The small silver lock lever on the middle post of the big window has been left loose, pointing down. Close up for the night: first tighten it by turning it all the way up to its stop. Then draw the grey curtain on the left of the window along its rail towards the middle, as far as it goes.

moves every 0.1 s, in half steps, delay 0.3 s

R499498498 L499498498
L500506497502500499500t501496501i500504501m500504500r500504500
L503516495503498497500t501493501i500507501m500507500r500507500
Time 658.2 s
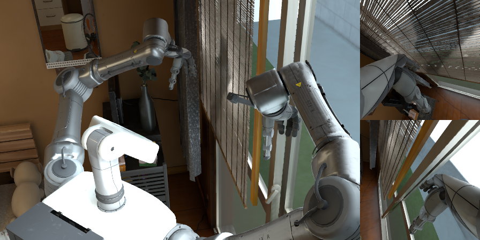C532 R554665484500600500559500581104t509490633i525612635m507613635r489613631e560628380 L495672594500600500441500419104t509510633i525388635m506387635r489387631e403666578

L506538492507498496500t502490500i500510500m500510500r500510500
L512562489512496492500t501494500i500505500m500501500r500506500
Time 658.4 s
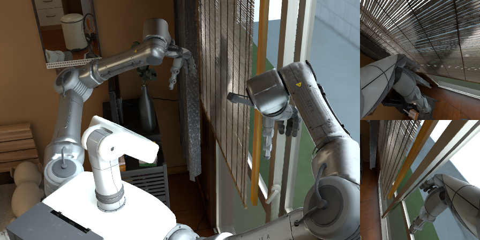C532 R554665484500600500559500581104t509490633i525612635m507613635r489613631e560628380 L496672594500600500441500419104t509510633i525388635m506388635r489387631e403666578

L518588487518494490500t500489501i500505501m500503500r500505500
L522604483519492488500t500499500i500500499m500502500r500501500
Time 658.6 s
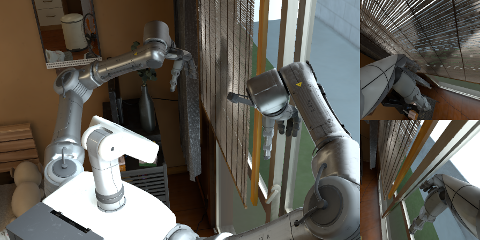C532 R555665484500600500559500581104t509490633i525612635m507613635r489613631e560628380 L496674593501600501442502419095t510504634i525394636m506393635r489392631e402667579

L526610478521492487500t500499500i500502500m500505500r500503500
L527612473522492486500i500501499m500505500
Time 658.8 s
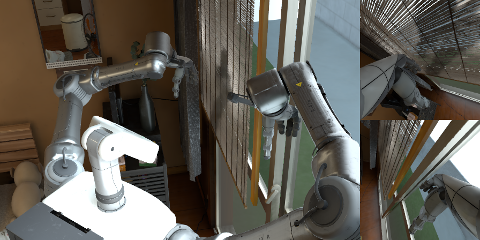C532 R555665484500600500559500581104t509490633i525612635m507613635r489613631e560628380 L497680593503600505443506418087t510500634i525398636m506396635r489396631e401670579

L526610466522492486500t500490500i500505501
L528608456522492486500t501474499i499513501m500507500r500501500e537580505
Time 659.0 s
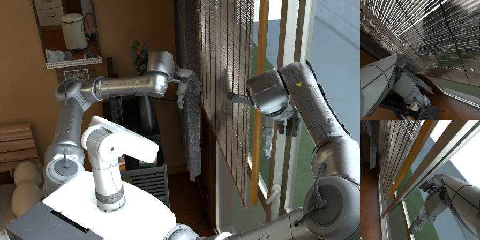C532 R554665484500600500559500581104t509490633i525612635m507613635r489613631e560628380 L501693591507599514446516417082t511497635i525399636m506397635r489398631e401677581

L529598442522492486500t499500500i500501500m500501500e552578502
Re500498503 L529588430524494484500t499509499i500496499m500499500e564578497
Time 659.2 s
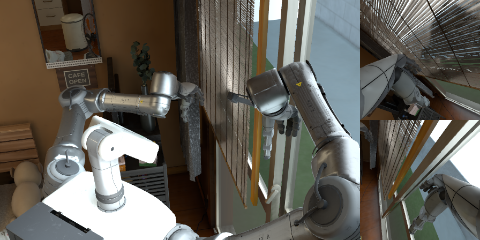C532 R555665485500600500559500581104t509490633i525612635m507613635r489613631e560628380 L504704589512597522450525417081t511497634i525400636m506400635r489399631e402684582

L525570425525502486500e556570494
R497498497 L519550427526514487500t499507499e536554492
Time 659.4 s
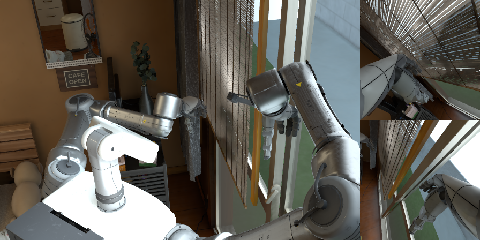C532 R554665485500600500559500581104t509490633i525612635m507613635r489613631e560628380 L507715585516594531454534418061t513482634i524407637m506403635r489400631e405693582

L513540430528522489500e525546492
L512530428529524490500e525540492
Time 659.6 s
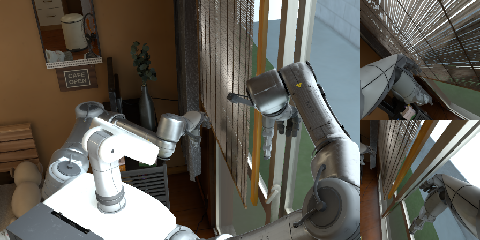C532 R555665485500600500559500581104t509490633i525612635m507613635r489613631e560629380 L510723578521590539457544421075t511493634i525402636m506402635r489400631e411701582

L512524420529524490500e535534491
L512520414529524490500
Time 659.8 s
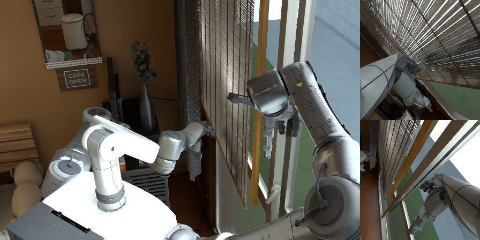C532 R555665484500600500559500581104t509490633i525612635m507613635r489613631e560627380 L513728571527585546455553428079t511497634i525401635m506401635r489400631e415706581

L513514406529526490500
L513508400527526492500e552550478
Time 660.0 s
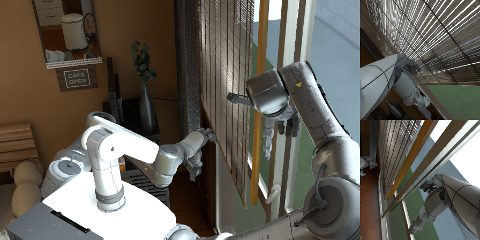C532 R554665484500600500559500581104t509490633i525612635m507613635r489613631e560628380 L514731563534578552451562439080t511497634i525400635m506401635r489400631e418711580

L514506397527526492500e549578465
L512506396529524490500e541600453
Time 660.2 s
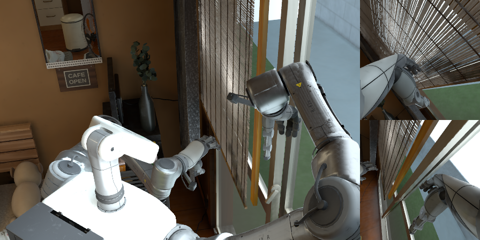C532 R554665484500600500559500581104t509490633i525612635m507613635r489613631e560628380 L516732557540573556449568447080t511497634i525400635m506401635r489400631e423714579

L512504396529524490500e530606447
L512504396529524490500e520600445
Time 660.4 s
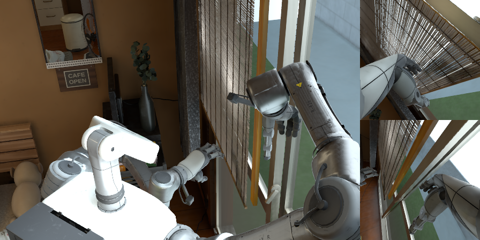C532 R555665484500600500559500581104t509490633i525612635m507613635r489613631e560628380 L518733544549564559447576462080t511497634i525400635m506401635r489400631e428719577

L513504406529524490500e517572456
L515504417530526489500
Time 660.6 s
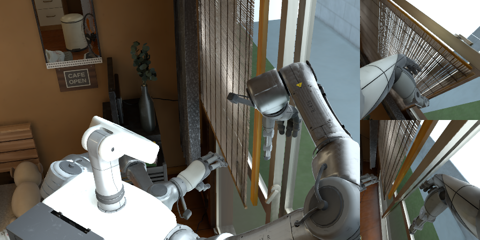C532 R555665484500600500559500581104t509490633i525612635m507613635r489613631e560628380 L519733533556556561447581475080t511497634i525400635m506401635r489400631e433729573

L519504430530526489500
L520504445529526490500
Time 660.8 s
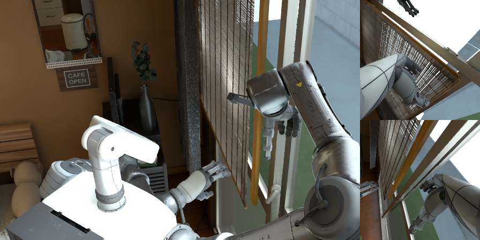C532 R555665484500600500559500581104t509490633i525612635m507613635r489613631e560627380 L521733522563548561448584487080t511497634i525400635m506401635r489400631e436740567

L533504450526526487500e524472509
L550502451522528483500e537466505
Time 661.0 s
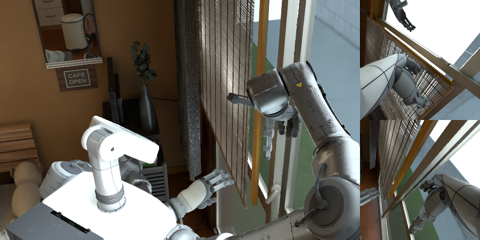C532 R555665484500600500559500581104t509490633i525612635m507613635r489613631e560628380 L523733516568541561450586498080t511497634i525400635m506401635r489400631e438744563

L562502456520530480500e540462502
L567504467517530480500e537458505
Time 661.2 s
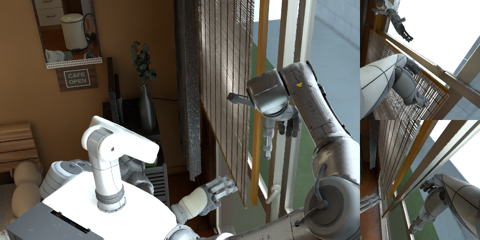C532 R555665484500600500559500581104t509490633i525612635m507613635r489613631e560627380 L526733508576530557455588514080t511497634i525400635m506401635r489400631e441743563

L565502483515528481500e531454508
L560500492514524482500e528456507
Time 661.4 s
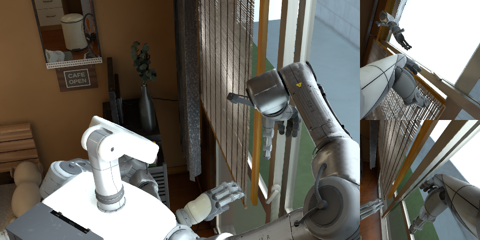C532 R555665484500600500559500581104t509490633i525612635m507613635r489613631e560628380 L532733503583520551463589525080t511497634i525400635m506401635r489400631e445740563

L547500499512520487500
L531500502509512492500
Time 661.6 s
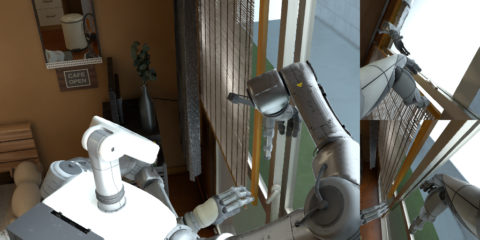C532 R555665484500600500559500581104t509490633i525612635m507613635r489613631e560628380 L539734499589511544472590534080t511497634i525400635m506401635r489400631e448736563

L517498504505506496500
L507496502
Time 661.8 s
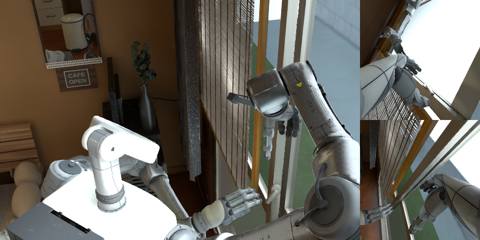C532 R555665484500600500559500581104t509490633i525612635m507613635r489613631e560627380 L543733498592505538479590539080t511497634i525400635m506401635r489400631e452732564

hold
hold
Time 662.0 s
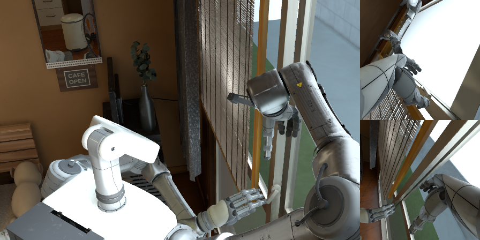C532 R555665484500600500559500581104t509490633i525612635m507613635r489613631e560627380 L547734498594501534484589543080t511497634i525400635m506401635r489400631e453730564

hold
hold
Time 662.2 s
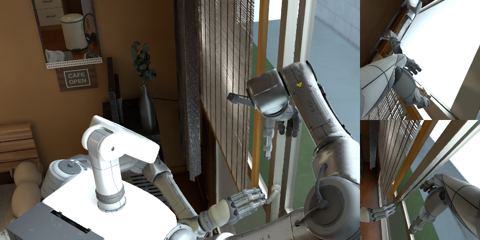C532 R555665484500600500559500581104t509490633i525612635m507613635r489613631e560627380 L548733498595500533485589543080t511497634i525400635m506401635r489400631e454729564

hold
L494496500
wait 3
L508498501
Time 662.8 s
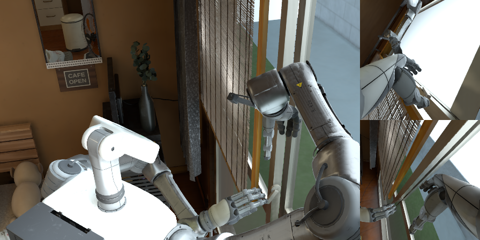C532 R555665484500600500559500581104t509490633i525612635m507613635r489613631e560627380 L548733498594500533485589543080t511497634i525400635m506401635r489400631e454729564

L522498504
L538498507
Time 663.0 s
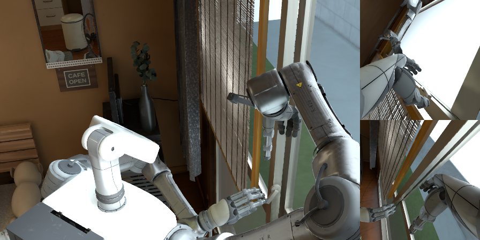C532 R555665484500600500559500581104t509490633i525612635m507613635r489613631e560627380 L548733498594500533485589543080t511497634i525400635m506401635r489400631e453729564

L546498507499502498500
L546494507e526486490
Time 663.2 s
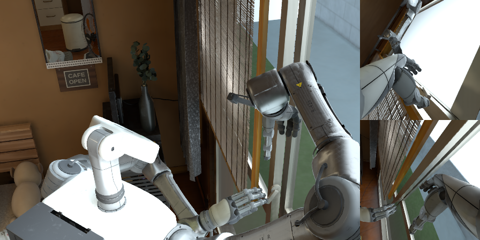C532 R555665484500600500559500581104t509490633i525612635m507613635r489613631e560627380 L550733498594500533485589543080t511497634i525400635m506401635r489400631e454729564

L538486507e524480494
L513474502
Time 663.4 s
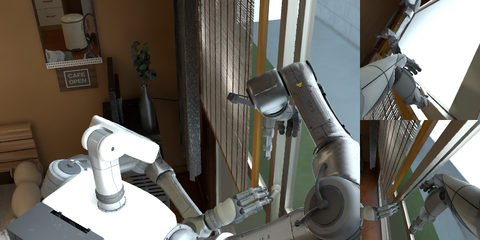C532 R555665484500600500559500581104t509490633i525612635m507613635r489613631e560627380 L554733499594500533485589543080t511497634i525400635m506401635r489400631e455729563

L489464499
L472456495
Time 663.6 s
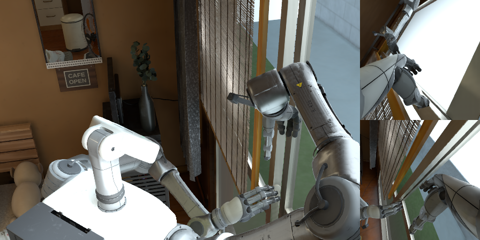C532 R555665484500600500559500581104t509490633i525612635m507613635r489613631e560627380 L559733500595499532486589543080t511497634i525400635m506401635r489400631e458728562

L468452497t501496501
L472450495e490472516
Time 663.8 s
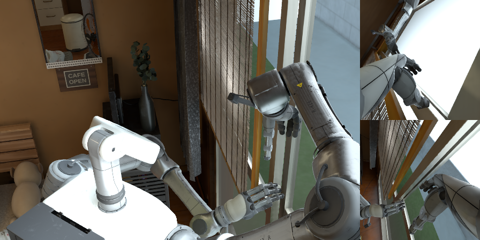C532 R555665484500600500559500581104t509490633i525612635m507613635r489613631e560628380 L560730500595500532486589543083t510500633i525400635m506401635r489400631e460726562

L479446497t501495501e496466514
L490444498e499466511
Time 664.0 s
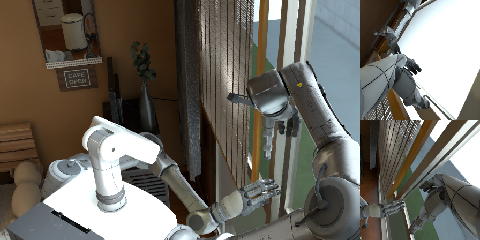C532 R555665484500600500559500581104t509490633i525612635m507613635r489613631e560628380 L557726500595500532486589543083t510500633i525400635m506401635r489400631e458724563

L500442500e504468507
L511446501t501496500e508466506
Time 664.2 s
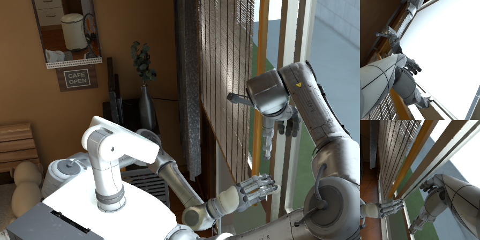C532 R554665484500600500559500581104t509490633i525612635m507613635r489613631e560628380 L555721500595500532486589543082t510499634i525400635m506401635r489400631e457722565

L518454503
L523466501t501496500
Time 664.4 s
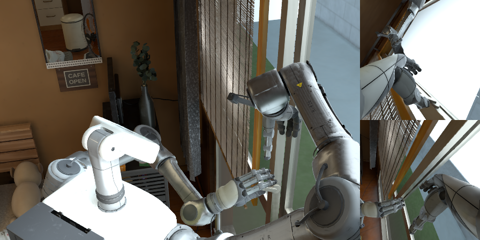C532 R555665484500600500559500581104t509490633i525612635m507613635r489613631e560627380 L554715500595500532486589543082t511499634i525400635m506401635r489400631e457718566

L521476503500500500500
L518486503
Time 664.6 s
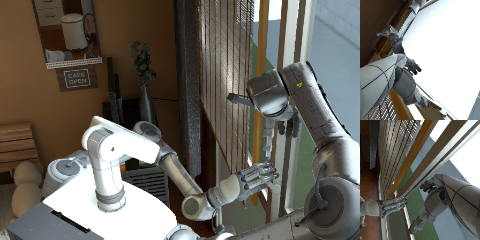C532 R555665484500600500559500581104t509490633i525612635m507613635r489613631e560628380 L556711500595500532486589543081t511498634i525400635m506401635r489400631e458715567

L513492502
L506496500
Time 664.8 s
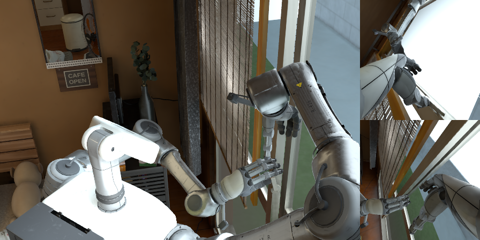C532 R555665484500600500559500581104t509490633i525612635m507613635r489613631e560628380 L559707500595500532486589543079t511496634i525400635m506401635r489400631e459713566

hold
hold
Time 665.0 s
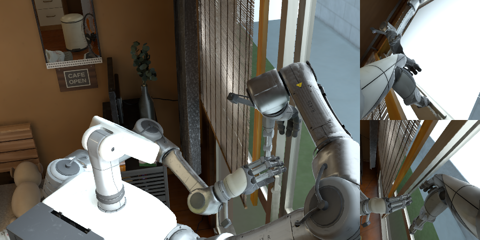C532 R555665484500600500559500581104t509490633i525612635m507613635r489613631e560628380 L560706500595500532485589543079t511497634i525400635m506401635r489400631e460712566

L492498499t501496500i500502500m500502500r500502500
L476498500t501493500i500505500m500505500r500505500e490498506
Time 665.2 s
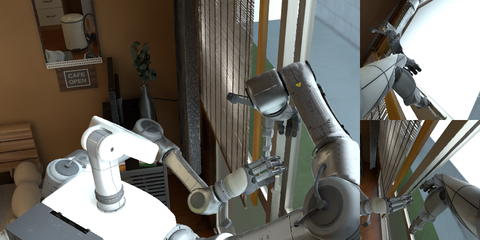C532 R554665484500600500559500581104t509490633i525612635m507613635r489613631e560628380 L561706500595501532485589542080t511497634i525400635m506401635r489400631e460712566

L447498494497500497500t501492500i500509500m500509500r500509500e478504514
L418498492t501491500i500510500m500510500r500510500e465514518
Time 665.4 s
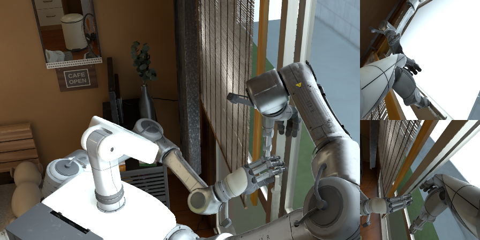C532 R554665484500600500559500581104t509490633i525612635m507613635r489613631e560628380 L561706500595501532484589542080t511497634i525400635m506401635r489400631e460712566

L398496496496500498500t501495500i500510500m500506500r500506500e450518522
L389494507496500498500t501496500i500505500m500505500r500505500e437514529
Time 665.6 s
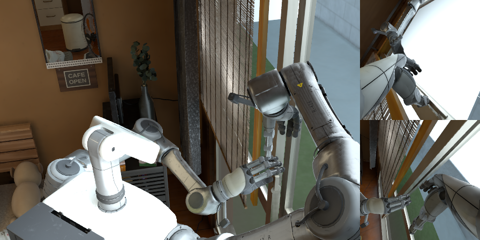C532 R555665484500600500559500581104t509490633i525612635m507613635r489613631e560628380 L558706500595501532485589543072t512492634i525404635m506404635r489403631e460712566

L388490527493498498500t501497500i500504500m500504500r500504500e420504539
L395486547492498499500t500491500i500504500e402494541
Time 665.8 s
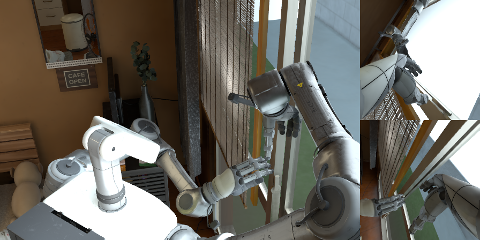C532 R555665484500600500559500581104t509490633i525612635m507613635r489613631e560627380 L549705499595501532485590541060t512487634i525411635m506411635r489410631e456713568

L412482570485496498500t500500501i500501500m500501500r500501500e391486540
L428478588478494496500t500498500i500502500m500502500r500501500e384482535
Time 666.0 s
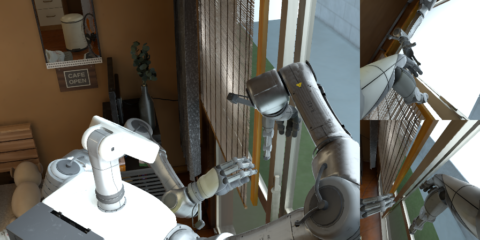C532 R554665484500600500559500581104t509490633i525612635m507613635r489613631e560627380 L538705500595501532486591540055t513485634i524414635m506413635r489412631e450714571

L447474600475494496500t500502500i500499500m500501500e382470529
L461474607476496497500e381458522
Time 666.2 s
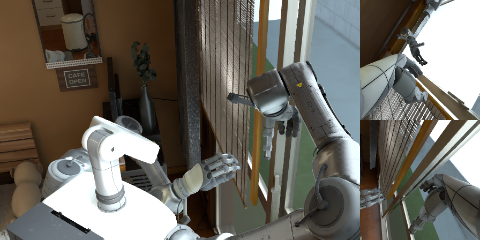C532 R555665484500600500559500581104t509490633i525612635m507613635r489613631e560628380 L530704504594502533485592537051t513483634i524416635m506415635r489414631e440714575

L469474610479496497500t500501500m500499500e384452514
L470476611482494497500e389448507
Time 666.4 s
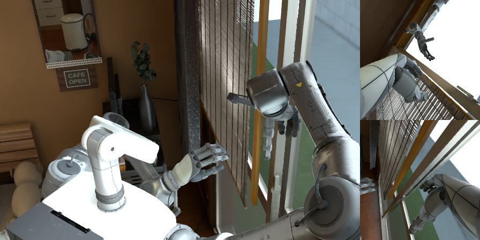C532 R555665484500600500559500581104t509490633i525612635m507613635r489613631e560628380 L521701516594504534486595528049t513482634i524417635m506416635r489415631e429712579

L472474610483494496500e397448501
L475474610483496496500e401450494
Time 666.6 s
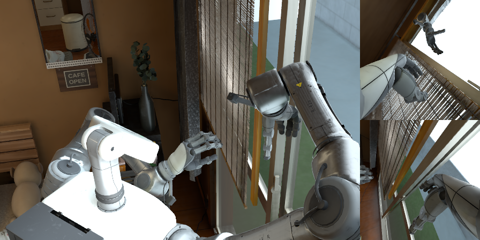C532 R554665484500600500559500581104t509490633i525612635m507613635r489613631e560628380 L518699527594506535486597520050t513482634i525416635m506416635r489415631e417707581

L475474610485496498500e410456489
L472474610483496499500e418458482
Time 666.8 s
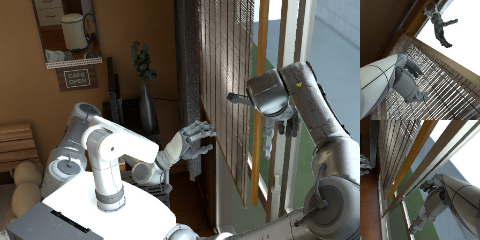C532 R554665484500600500559500581104t509490633i525612635m507613635r489613631e560628380 L515696538593508536487598513050t513482634i525416635m506416635r489415631e405702582

L472474610479494497500e429460483
L473472609476494497500
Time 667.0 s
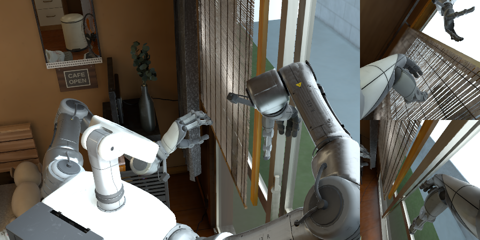C532 R554665484500600500559500581104t509490633i525612635m507613635r489613631e560627380 L513695547593508536488599509050t513482634i525416635m506415635r489415631e395697581

L473474609473494497500
L473476609472494498500
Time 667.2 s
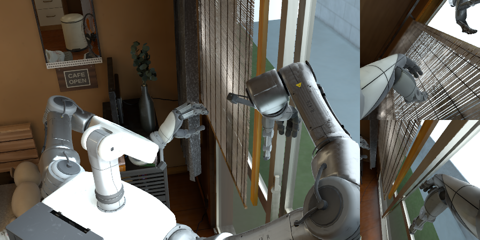C532 R554665484500600500559500581104t509490633i525612635m507613635r489613631e560628380 L509692561592511537488599501050t513482634i525416635m506415635r489415631e386692579

L473474609473494497500e461472483
L473474609473494497500e473474484
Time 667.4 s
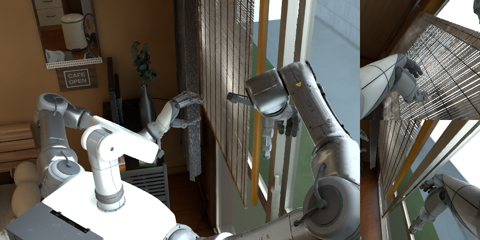C532 R554665484500600500559500581104t509490633i525612635m507613635r489613631e560628380 L507689573592513537489599492050t513482634i525416635m506415635r489415631e379688577

L473474609475494496500e475480487
L473474609476492497500e479484489
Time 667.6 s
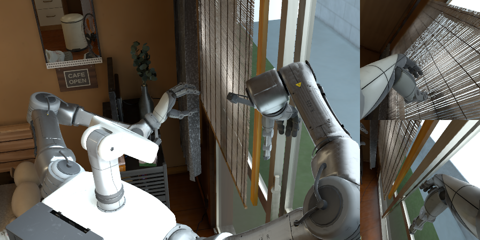C532 R554665484500600500559500581104t509490633i525612635m507613635r489613631e560628380 L504687584591516537490598481050t513482634i525416635m506415635r489415631e374686575

L473472609476492497500e482492492
L475474608475494498500e486522496
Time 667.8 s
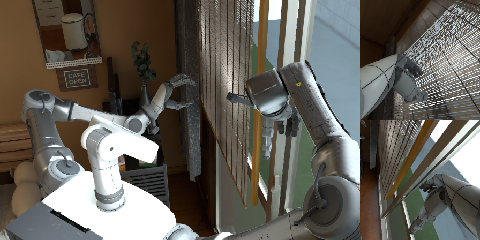C532 R554665484500600500559500581104t509490633i525612635m507613635r489613631e560627380 L501684596591519537492596472050t513482634i525416635m506415635r489415631e370682573

L476476609475494498500e489558502
L475476610477494499500e501570507
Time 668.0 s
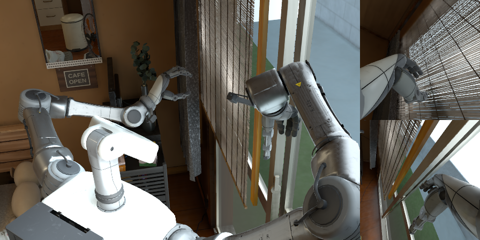C532 R554665484500600500559500581104t509490633i525612635m507613635r489613631e560628380 L498682607590521538494593464050t513482634i525416635m506415635r489415631e368681572

L472476610476494497500e511564509
Re498500504 L472474610476494497500e522558513
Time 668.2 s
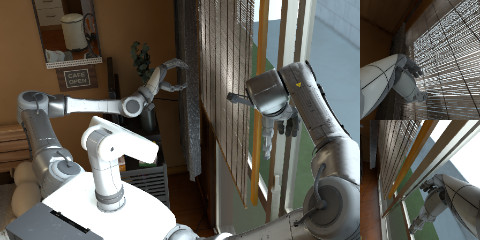C532 R554665484500600500559500581104t509490633i525612635m507613635r489613631e560628380 L496679619590524537495589455050t513482634i525416635m506415635r489415631e366682571

L473476609476494497500e536556516
L473476609476494497500e543536518
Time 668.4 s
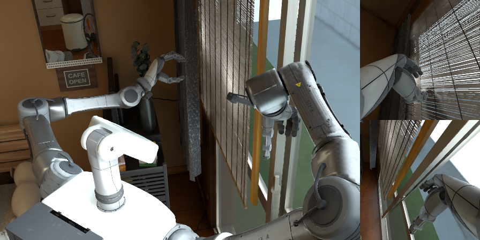C532 R554665484500600500559500581104t509490633i525612635m507613635r489613631e560628380 L493677630590526536496585448050t513482634i525416635m506415635r489415631e366689572

L473478609476492497500e550520520
L476476609476492497500
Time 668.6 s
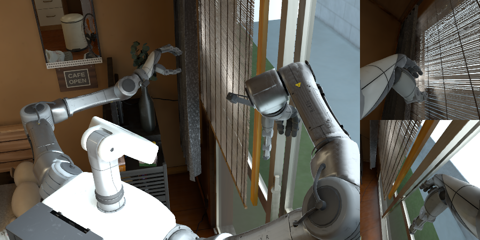C532 R554665485500600500559500581104t509490633i525612635m507613635r489613631e560628380 L490674642589529535498580440050t513482634i525416635m506415635r489415631e367694573

L479476609476494497500
L481476605479494497500
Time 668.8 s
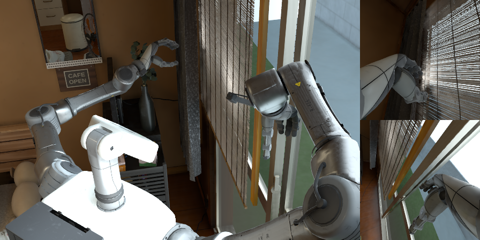C532 R554665485500600500559500581104t509490633i525612635m507613635r489613631e560627380 L487672653589531533499574433050t513482634i525416635m506415635r489415631e371698574

L496480589483494499500
L516484566489494499500
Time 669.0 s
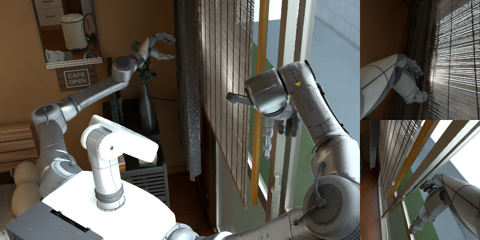C532 R554665485500600500559500581104t509490633i525612635m507613635r489613631e560627379 L485671662589532532501569428050t513482634i525416635m506415635r489415631e376698576

L534488542
L544492525
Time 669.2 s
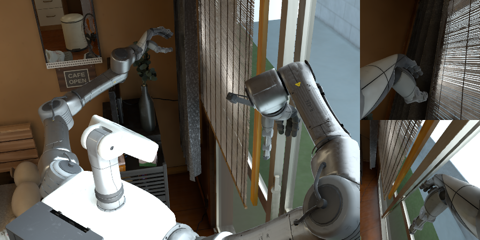C532 R554665485500600500559500581104t509490633i525612635m507613635r489613631e560627379 L482668676589534530503562422050t513482634i524416635m506415635r489415631e382695578

L542496511
L530498503
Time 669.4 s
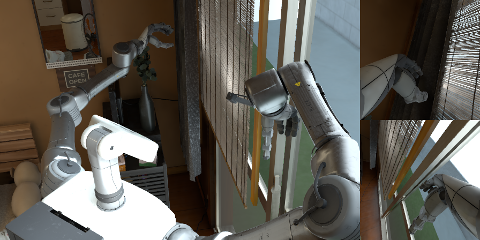C532 R554665485500600500559500581104t509490633i525612635m507613635r489613631e560627379 L484667682589535530504559419050t513482634i524416635m506415635r489415631e390692580

L514498498
hold
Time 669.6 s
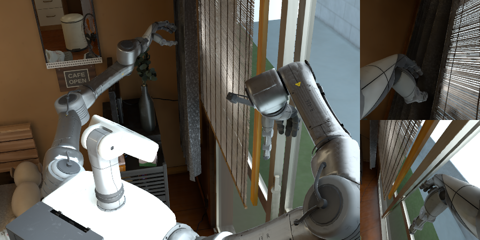C532 R554665485500600500559500581104t509490633i525612635m507613635r489613631e560627379 L488666685589535530504559419050t513482634i524416635m506415635r489415631e396691581

hold
hold
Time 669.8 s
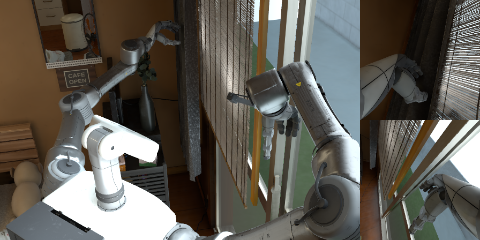C532 R554665484500600500559500581104t509490633i525612635m507613635r489613631e560627379 L491666685589535531505559419050t513482634i524416635m506415635r489415631e400691582

hold
hold
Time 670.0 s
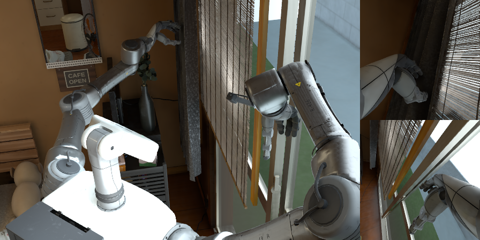C532 R554665484500600500559500581104t509490633i525612635m507613635r489613631e560627379 L491666685588535531505559420050t513482634i524416635m506415635r489415631e401691582

L502498496i501500500
L502498493
L503498492
L503498495
hold
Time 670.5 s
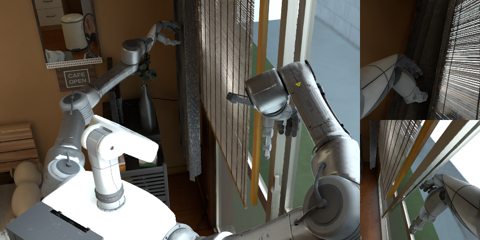C532 R554665484500600500559500581104t509490633i525612635m507613635r489613631e560627379 L491666685588535531505559420050t513482634i524416635m506415635r489415631e401691582

hold
L506498495
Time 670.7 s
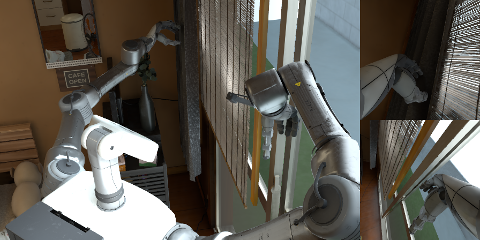C532 R554665485500600500559500581104t509490633i525612635m507613635r489613631e560627379 L491666685588535531505559420051t513482634i525416635m506415635r489415631e400691582

L514498495
L517498493
L517500485
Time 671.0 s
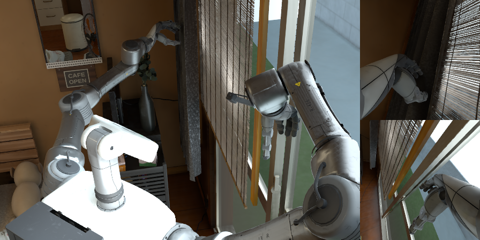C532 R554665485500600500559500581104t509490633i525612635m507613635r489613631e560627379 L491666685588535531505559420050t513482634i525416635m506415635r489415631e400691582

L514500474501504502500i501499501
R505500496 L517500453504508502500
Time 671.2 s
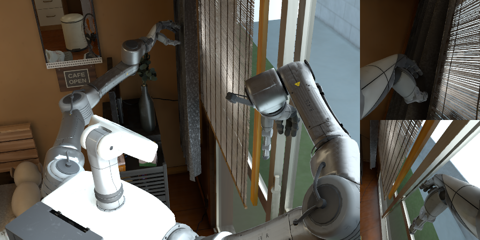C532 R554665485500600500559500581104t509490633i525612635m507613635r489613631e560627379 L491666685588534532506559420050t513482634i524417635m506415635r489415631e401691582

L523498432506512500500
L527500412506514500500i502502500
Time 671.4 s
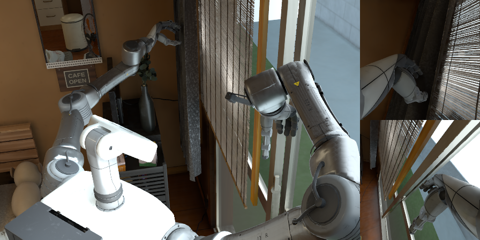C532 R554665485500600500559500581104t509490633i525612635m507613635r489613631e560627380 L491666685588534532506559420051t513482634i524415635m506415635r489415631e400691582

L526500400507516499500i503502500
L527500391508518501500
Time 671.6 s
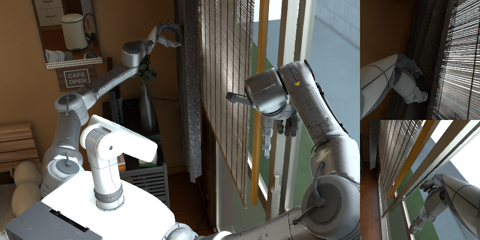C532 R554665485500600500559500581104t509490633i525612635m507613635r489613631e560627380 L492666680589533531505560421051t513482634i523414636m506415635r489415631e396691581

L528502390508518501500
L530502389508520501500
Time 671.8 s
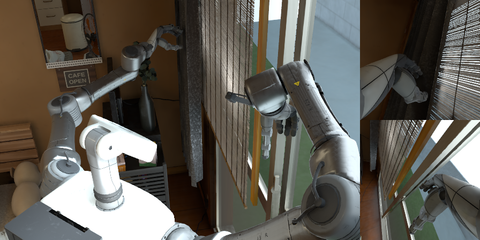C532 R554665485500600500559500581104t509490633i525612635m507613635r489613631e560627380 L493666674590532530504562421051t513482634i523415636m506415635r489415631e391692580

L528502387507520499500i503499501
L528502387507520499500
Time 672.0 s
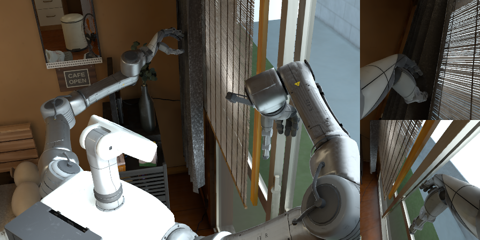C532 R554665485500600500559500581104t509490633i525612635m507613635r489613631e560627379 L495666663591530527501564423050t513482634i524416635m506415635r489415631e385694579

L530502389508518501500
L528502390508518501500i502497501
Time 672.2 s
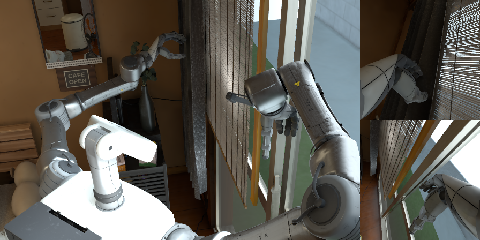C532 R554665485500600500559500581104t509490633i525612635m507613635r489613631e560627380 L497666650593528522498567425050t513482634i524418635m506415635r489415631e380696578

L528502390508518501500
L528502390508518501500i501495501
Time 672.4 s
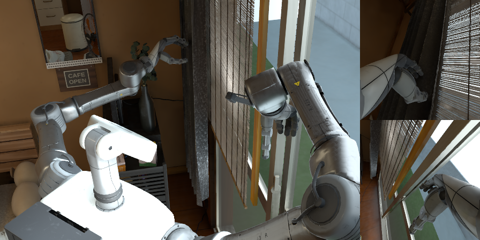C532 R554665485500600500559500581104t509490633i525612635m507613635r489613631e560627380 L498667641594527519496568427049t513482634i525418635m506415635r489415631e376697576

L527502388508518501500
L527502388508518501500i501494501
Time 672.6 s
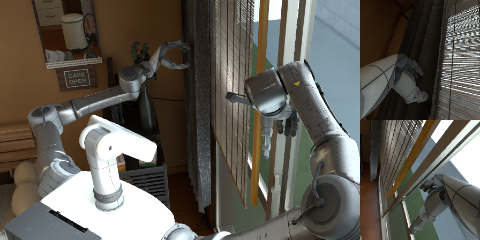C532 R554665485500600500559500581104t509490633i525612635m507613635r489613631e560627380 L500667628596525515492571430049t513482634i526419635m506415635r489415631e374699575

L527502388508518501500i501493500
L527502388508518501500
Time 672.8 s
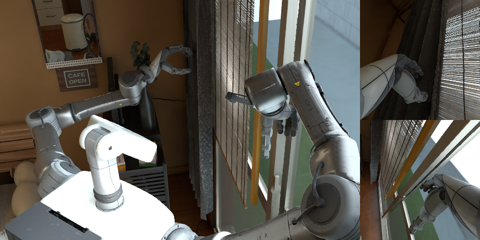C532 R554665485500600500559500581104t509490633i525612635m507613635r489613631e560627380 L501667620596524512491572432049t513482634i526419635m506415635r489415631e372701574

L527502391508518501500i501493500
L527500391508516501500i501493501
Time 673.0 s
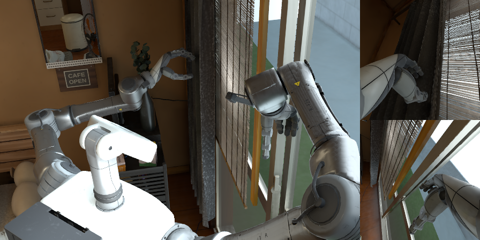C532 R554665485500600500559500581104t509490633i525612635m507613635r489613631e560627380 L503667606597523507487575435049t513482634i525418636m506415635r489415631e371702574

L525500390508516501500
L525500390508516501500i501493501
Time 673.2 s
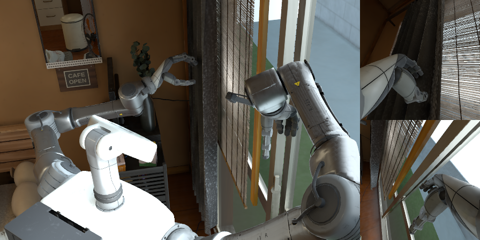C532 R554665485500600500559500581104t509490633i525612635m507613635r489613631e560627380 L504667598598522504485576437050t513482634i525418635m506415635r489415631e371703574

L525500392507516499500
L526500400507516499500
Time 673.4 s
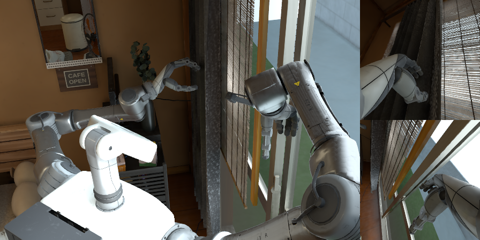C532 R554665485500600500559500581104t509490633i525612635m507613635r489613631e560627380 L507667585598521499483579441049t513482634i525417635m506416635r489415631e371704574

L524500412507514499500i501492501
L519500430506512500500
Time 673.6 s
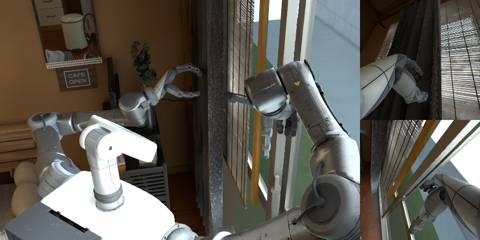C532 R554665485500600500559500581104t509490633i525612635m507613635r489613631e560627380 L508668574598520495481580444049t513482634i525417635m506417635r489415631e373704574

L517500447504510502500m501497502
L517498459m501497502
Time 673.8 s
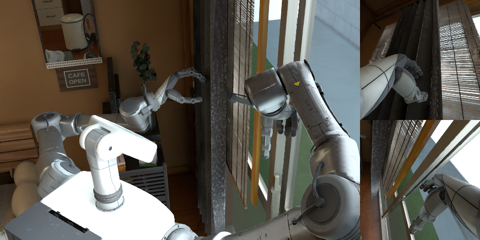C532 R554665485500600500559500581104t509490633i525612635m507613635r489613631e560627380 L510668565598519491479582446049t513482634i525417635m506418634r489415631e375705575

L515498466i502492501m501496502
L515500466501504502500m501495502r500498501
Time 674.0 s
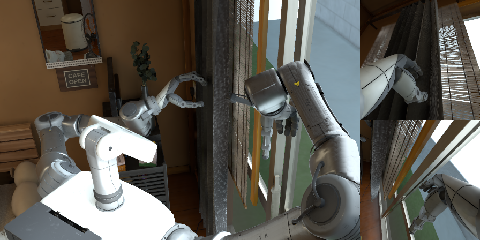C532 R554665485500600500559500581104t509490633i525612635m507613635r489613631e560627380 L510668558598519489478583448049t513482634i525416636m506417634r489416631e378706576

L515500468
L515500468m501495502
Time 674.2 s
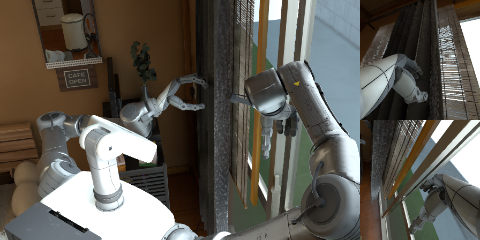C532 R554665485500600500559500581104t509490633i525612635m507613635r489613631e560627380 L511668555597519488478583449049t513482634i525416636m506418635r489416631e379706577

L516500475i501496499
L514500482i501498499m500496501
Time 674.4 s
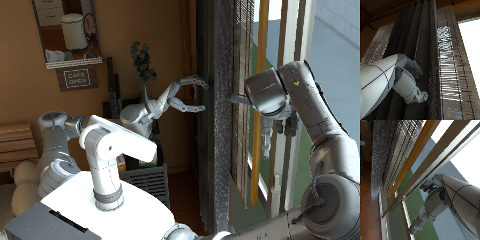C532 R554665485500600500559500581104t509490633i525612635m507613635r489613631e560627380 L511668552598518487478583449051t513482634i525413636m507417635r489415632e380706577

Li500500499r500501499
Li500501500
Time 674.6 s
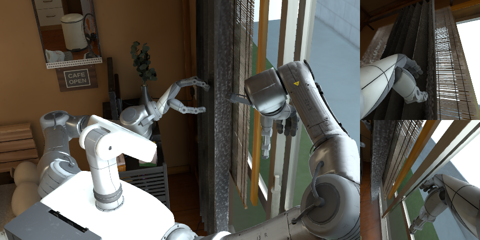C532 R554665485500600500559500581104t509490633i525612635m507613635r489613631e560627380 L511668550598518487478583449052t513482634i525411636m507416636r489414632e382705577

Li500502500
L509500495t499504500i500499500m500491501r500496500
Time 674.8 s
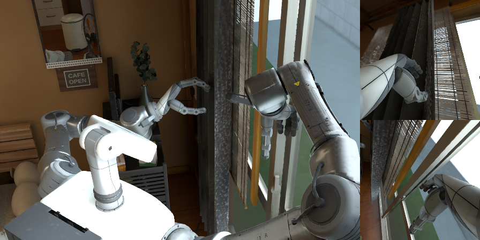C532 R554665485500600500559500581104t509490633i525612635m507613635r489613631e560627380 L511668549598518487478583449053t513482634i526410635m507416635r489415632e383705578

L499500493t499508500i500495500m501486501r500492500
L486500493t498510500i499490500m501481501r500489500
L468498497501502502500t498511500i499490500m501477500r500488500
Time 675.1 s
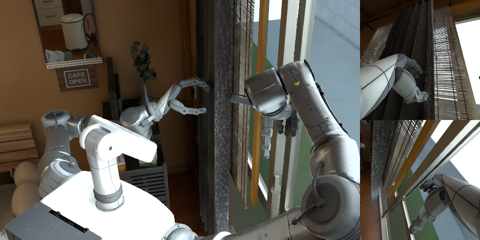C532 R554665485500600500559500581104t509490633i525612635m507613635r489613631e560627380 L512668549597518487478583449052t513482634i526411635m506416635r489415631e383705578

L453496507t498511500i499491500m500477499r500489500e442488479
L443492526t498511500i500492500m499490499r500489500
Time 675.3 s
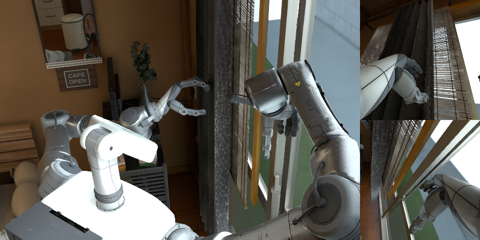C532 R554665485500600500559500581104t509490633i525612635m507613635r489613631e560627380 L511668548597519487477583449062t512488634i526408635m507411635r489410631e382705578

R497498497 L442488546t498511499i500492500m499498500r500490500
L442488559t498510499i500491500m500500501r500490500
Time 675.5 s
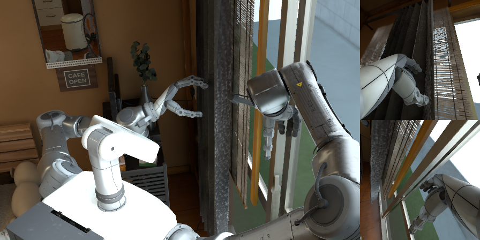C532 R555665484500600500559500581104t509490633i525612635m507613635r489613631e560627380 L508668548597519486476583450080t511494634i525401635m507395635r489402631e378705576

L445488559t499507499r500493500e443540465
R499498498 L450488555m500499500e457546469
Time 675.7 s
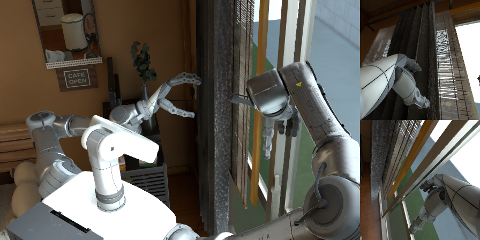C532 R554665484500600500559500581104t509490633i525612635m507613635r489613631e560627380 L502667552597520486476583450094t510502634i525396635m507387635r489395631e371703574

L456490547i500499500e472544474
L470492532e485534483
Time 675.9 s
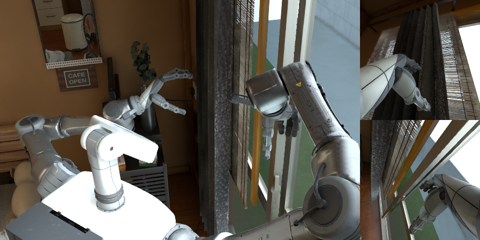C532 R554665484500600500559500581104t509490633i525612635m507613635r489613631e560627380 L496666558597520486476583450104t509508633i525389635m507388635r489389631e363705570

L480496517e495526491
hold
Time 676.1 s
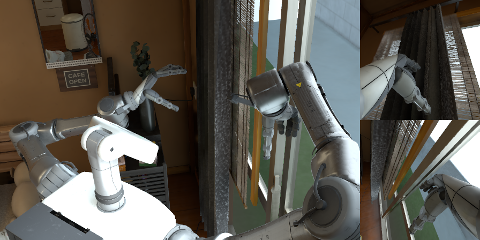C532 R554665485500600500559500581104t509490633i525612635m507613635r489613631e560628380 L491665564597520486476583450104t509510633i525388635m507387635r489387631e358709566

L499496498
hold
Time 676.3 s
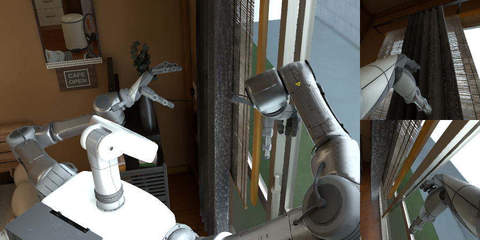C532 R554665485500600500559500581104t509490633i525612635m507613635r489613631e560627380 L488664567597520486476583450104t509510633i525388635m507387635r489387631e355712564

hold
hold
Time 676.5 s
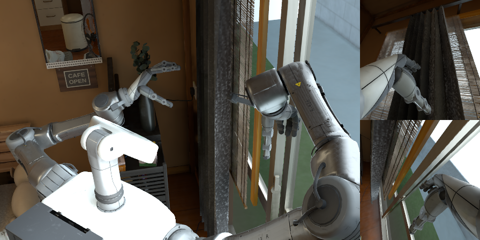C532 R554665485500600500559500581104t509490633i525612635m507613635r489613631e560628380 L487664567597520486476583450104t509510633i525388635m506387635r489387631e355714563

hold
hold
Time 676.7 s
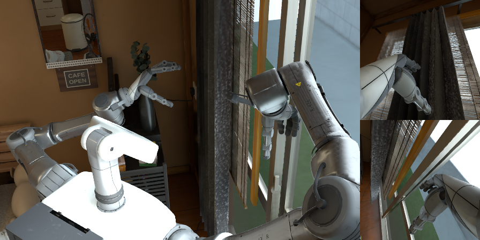C532 R554665484500600500559500581104t509490633i525612635m507613635r489613631e560627380 L487664567597520486476583450104t509510633i525388635m506387635r489387631e355714563

hold
hold
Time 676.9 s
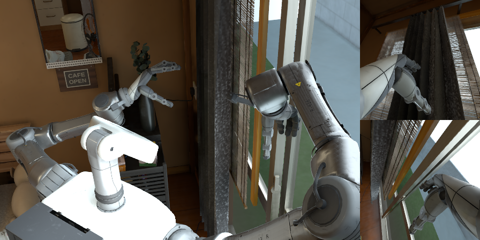C532 R554665485500600500559500581104t509490633i525612635m507613635r489613631e560627380 L487664567597519486476583450104t509510633i525388635m506387635r489387631e355714563

hold
hold
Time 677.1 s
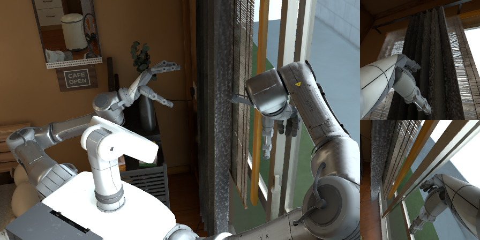C532 R554665485500600500559500581104t509490633i525612635m507613635r489613631e560627380 L487664567597519486476583450104t509510633i525388635m506387635r489387631e355714563

hold
hold
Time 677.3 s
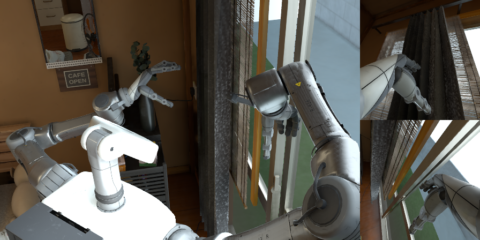C532 R554665485500600500559500581104t509490633i525612635m507613635r489613631e560627380 L487664567597519486476583450104t509510633i525388635m506387635r489387631e355714563

done
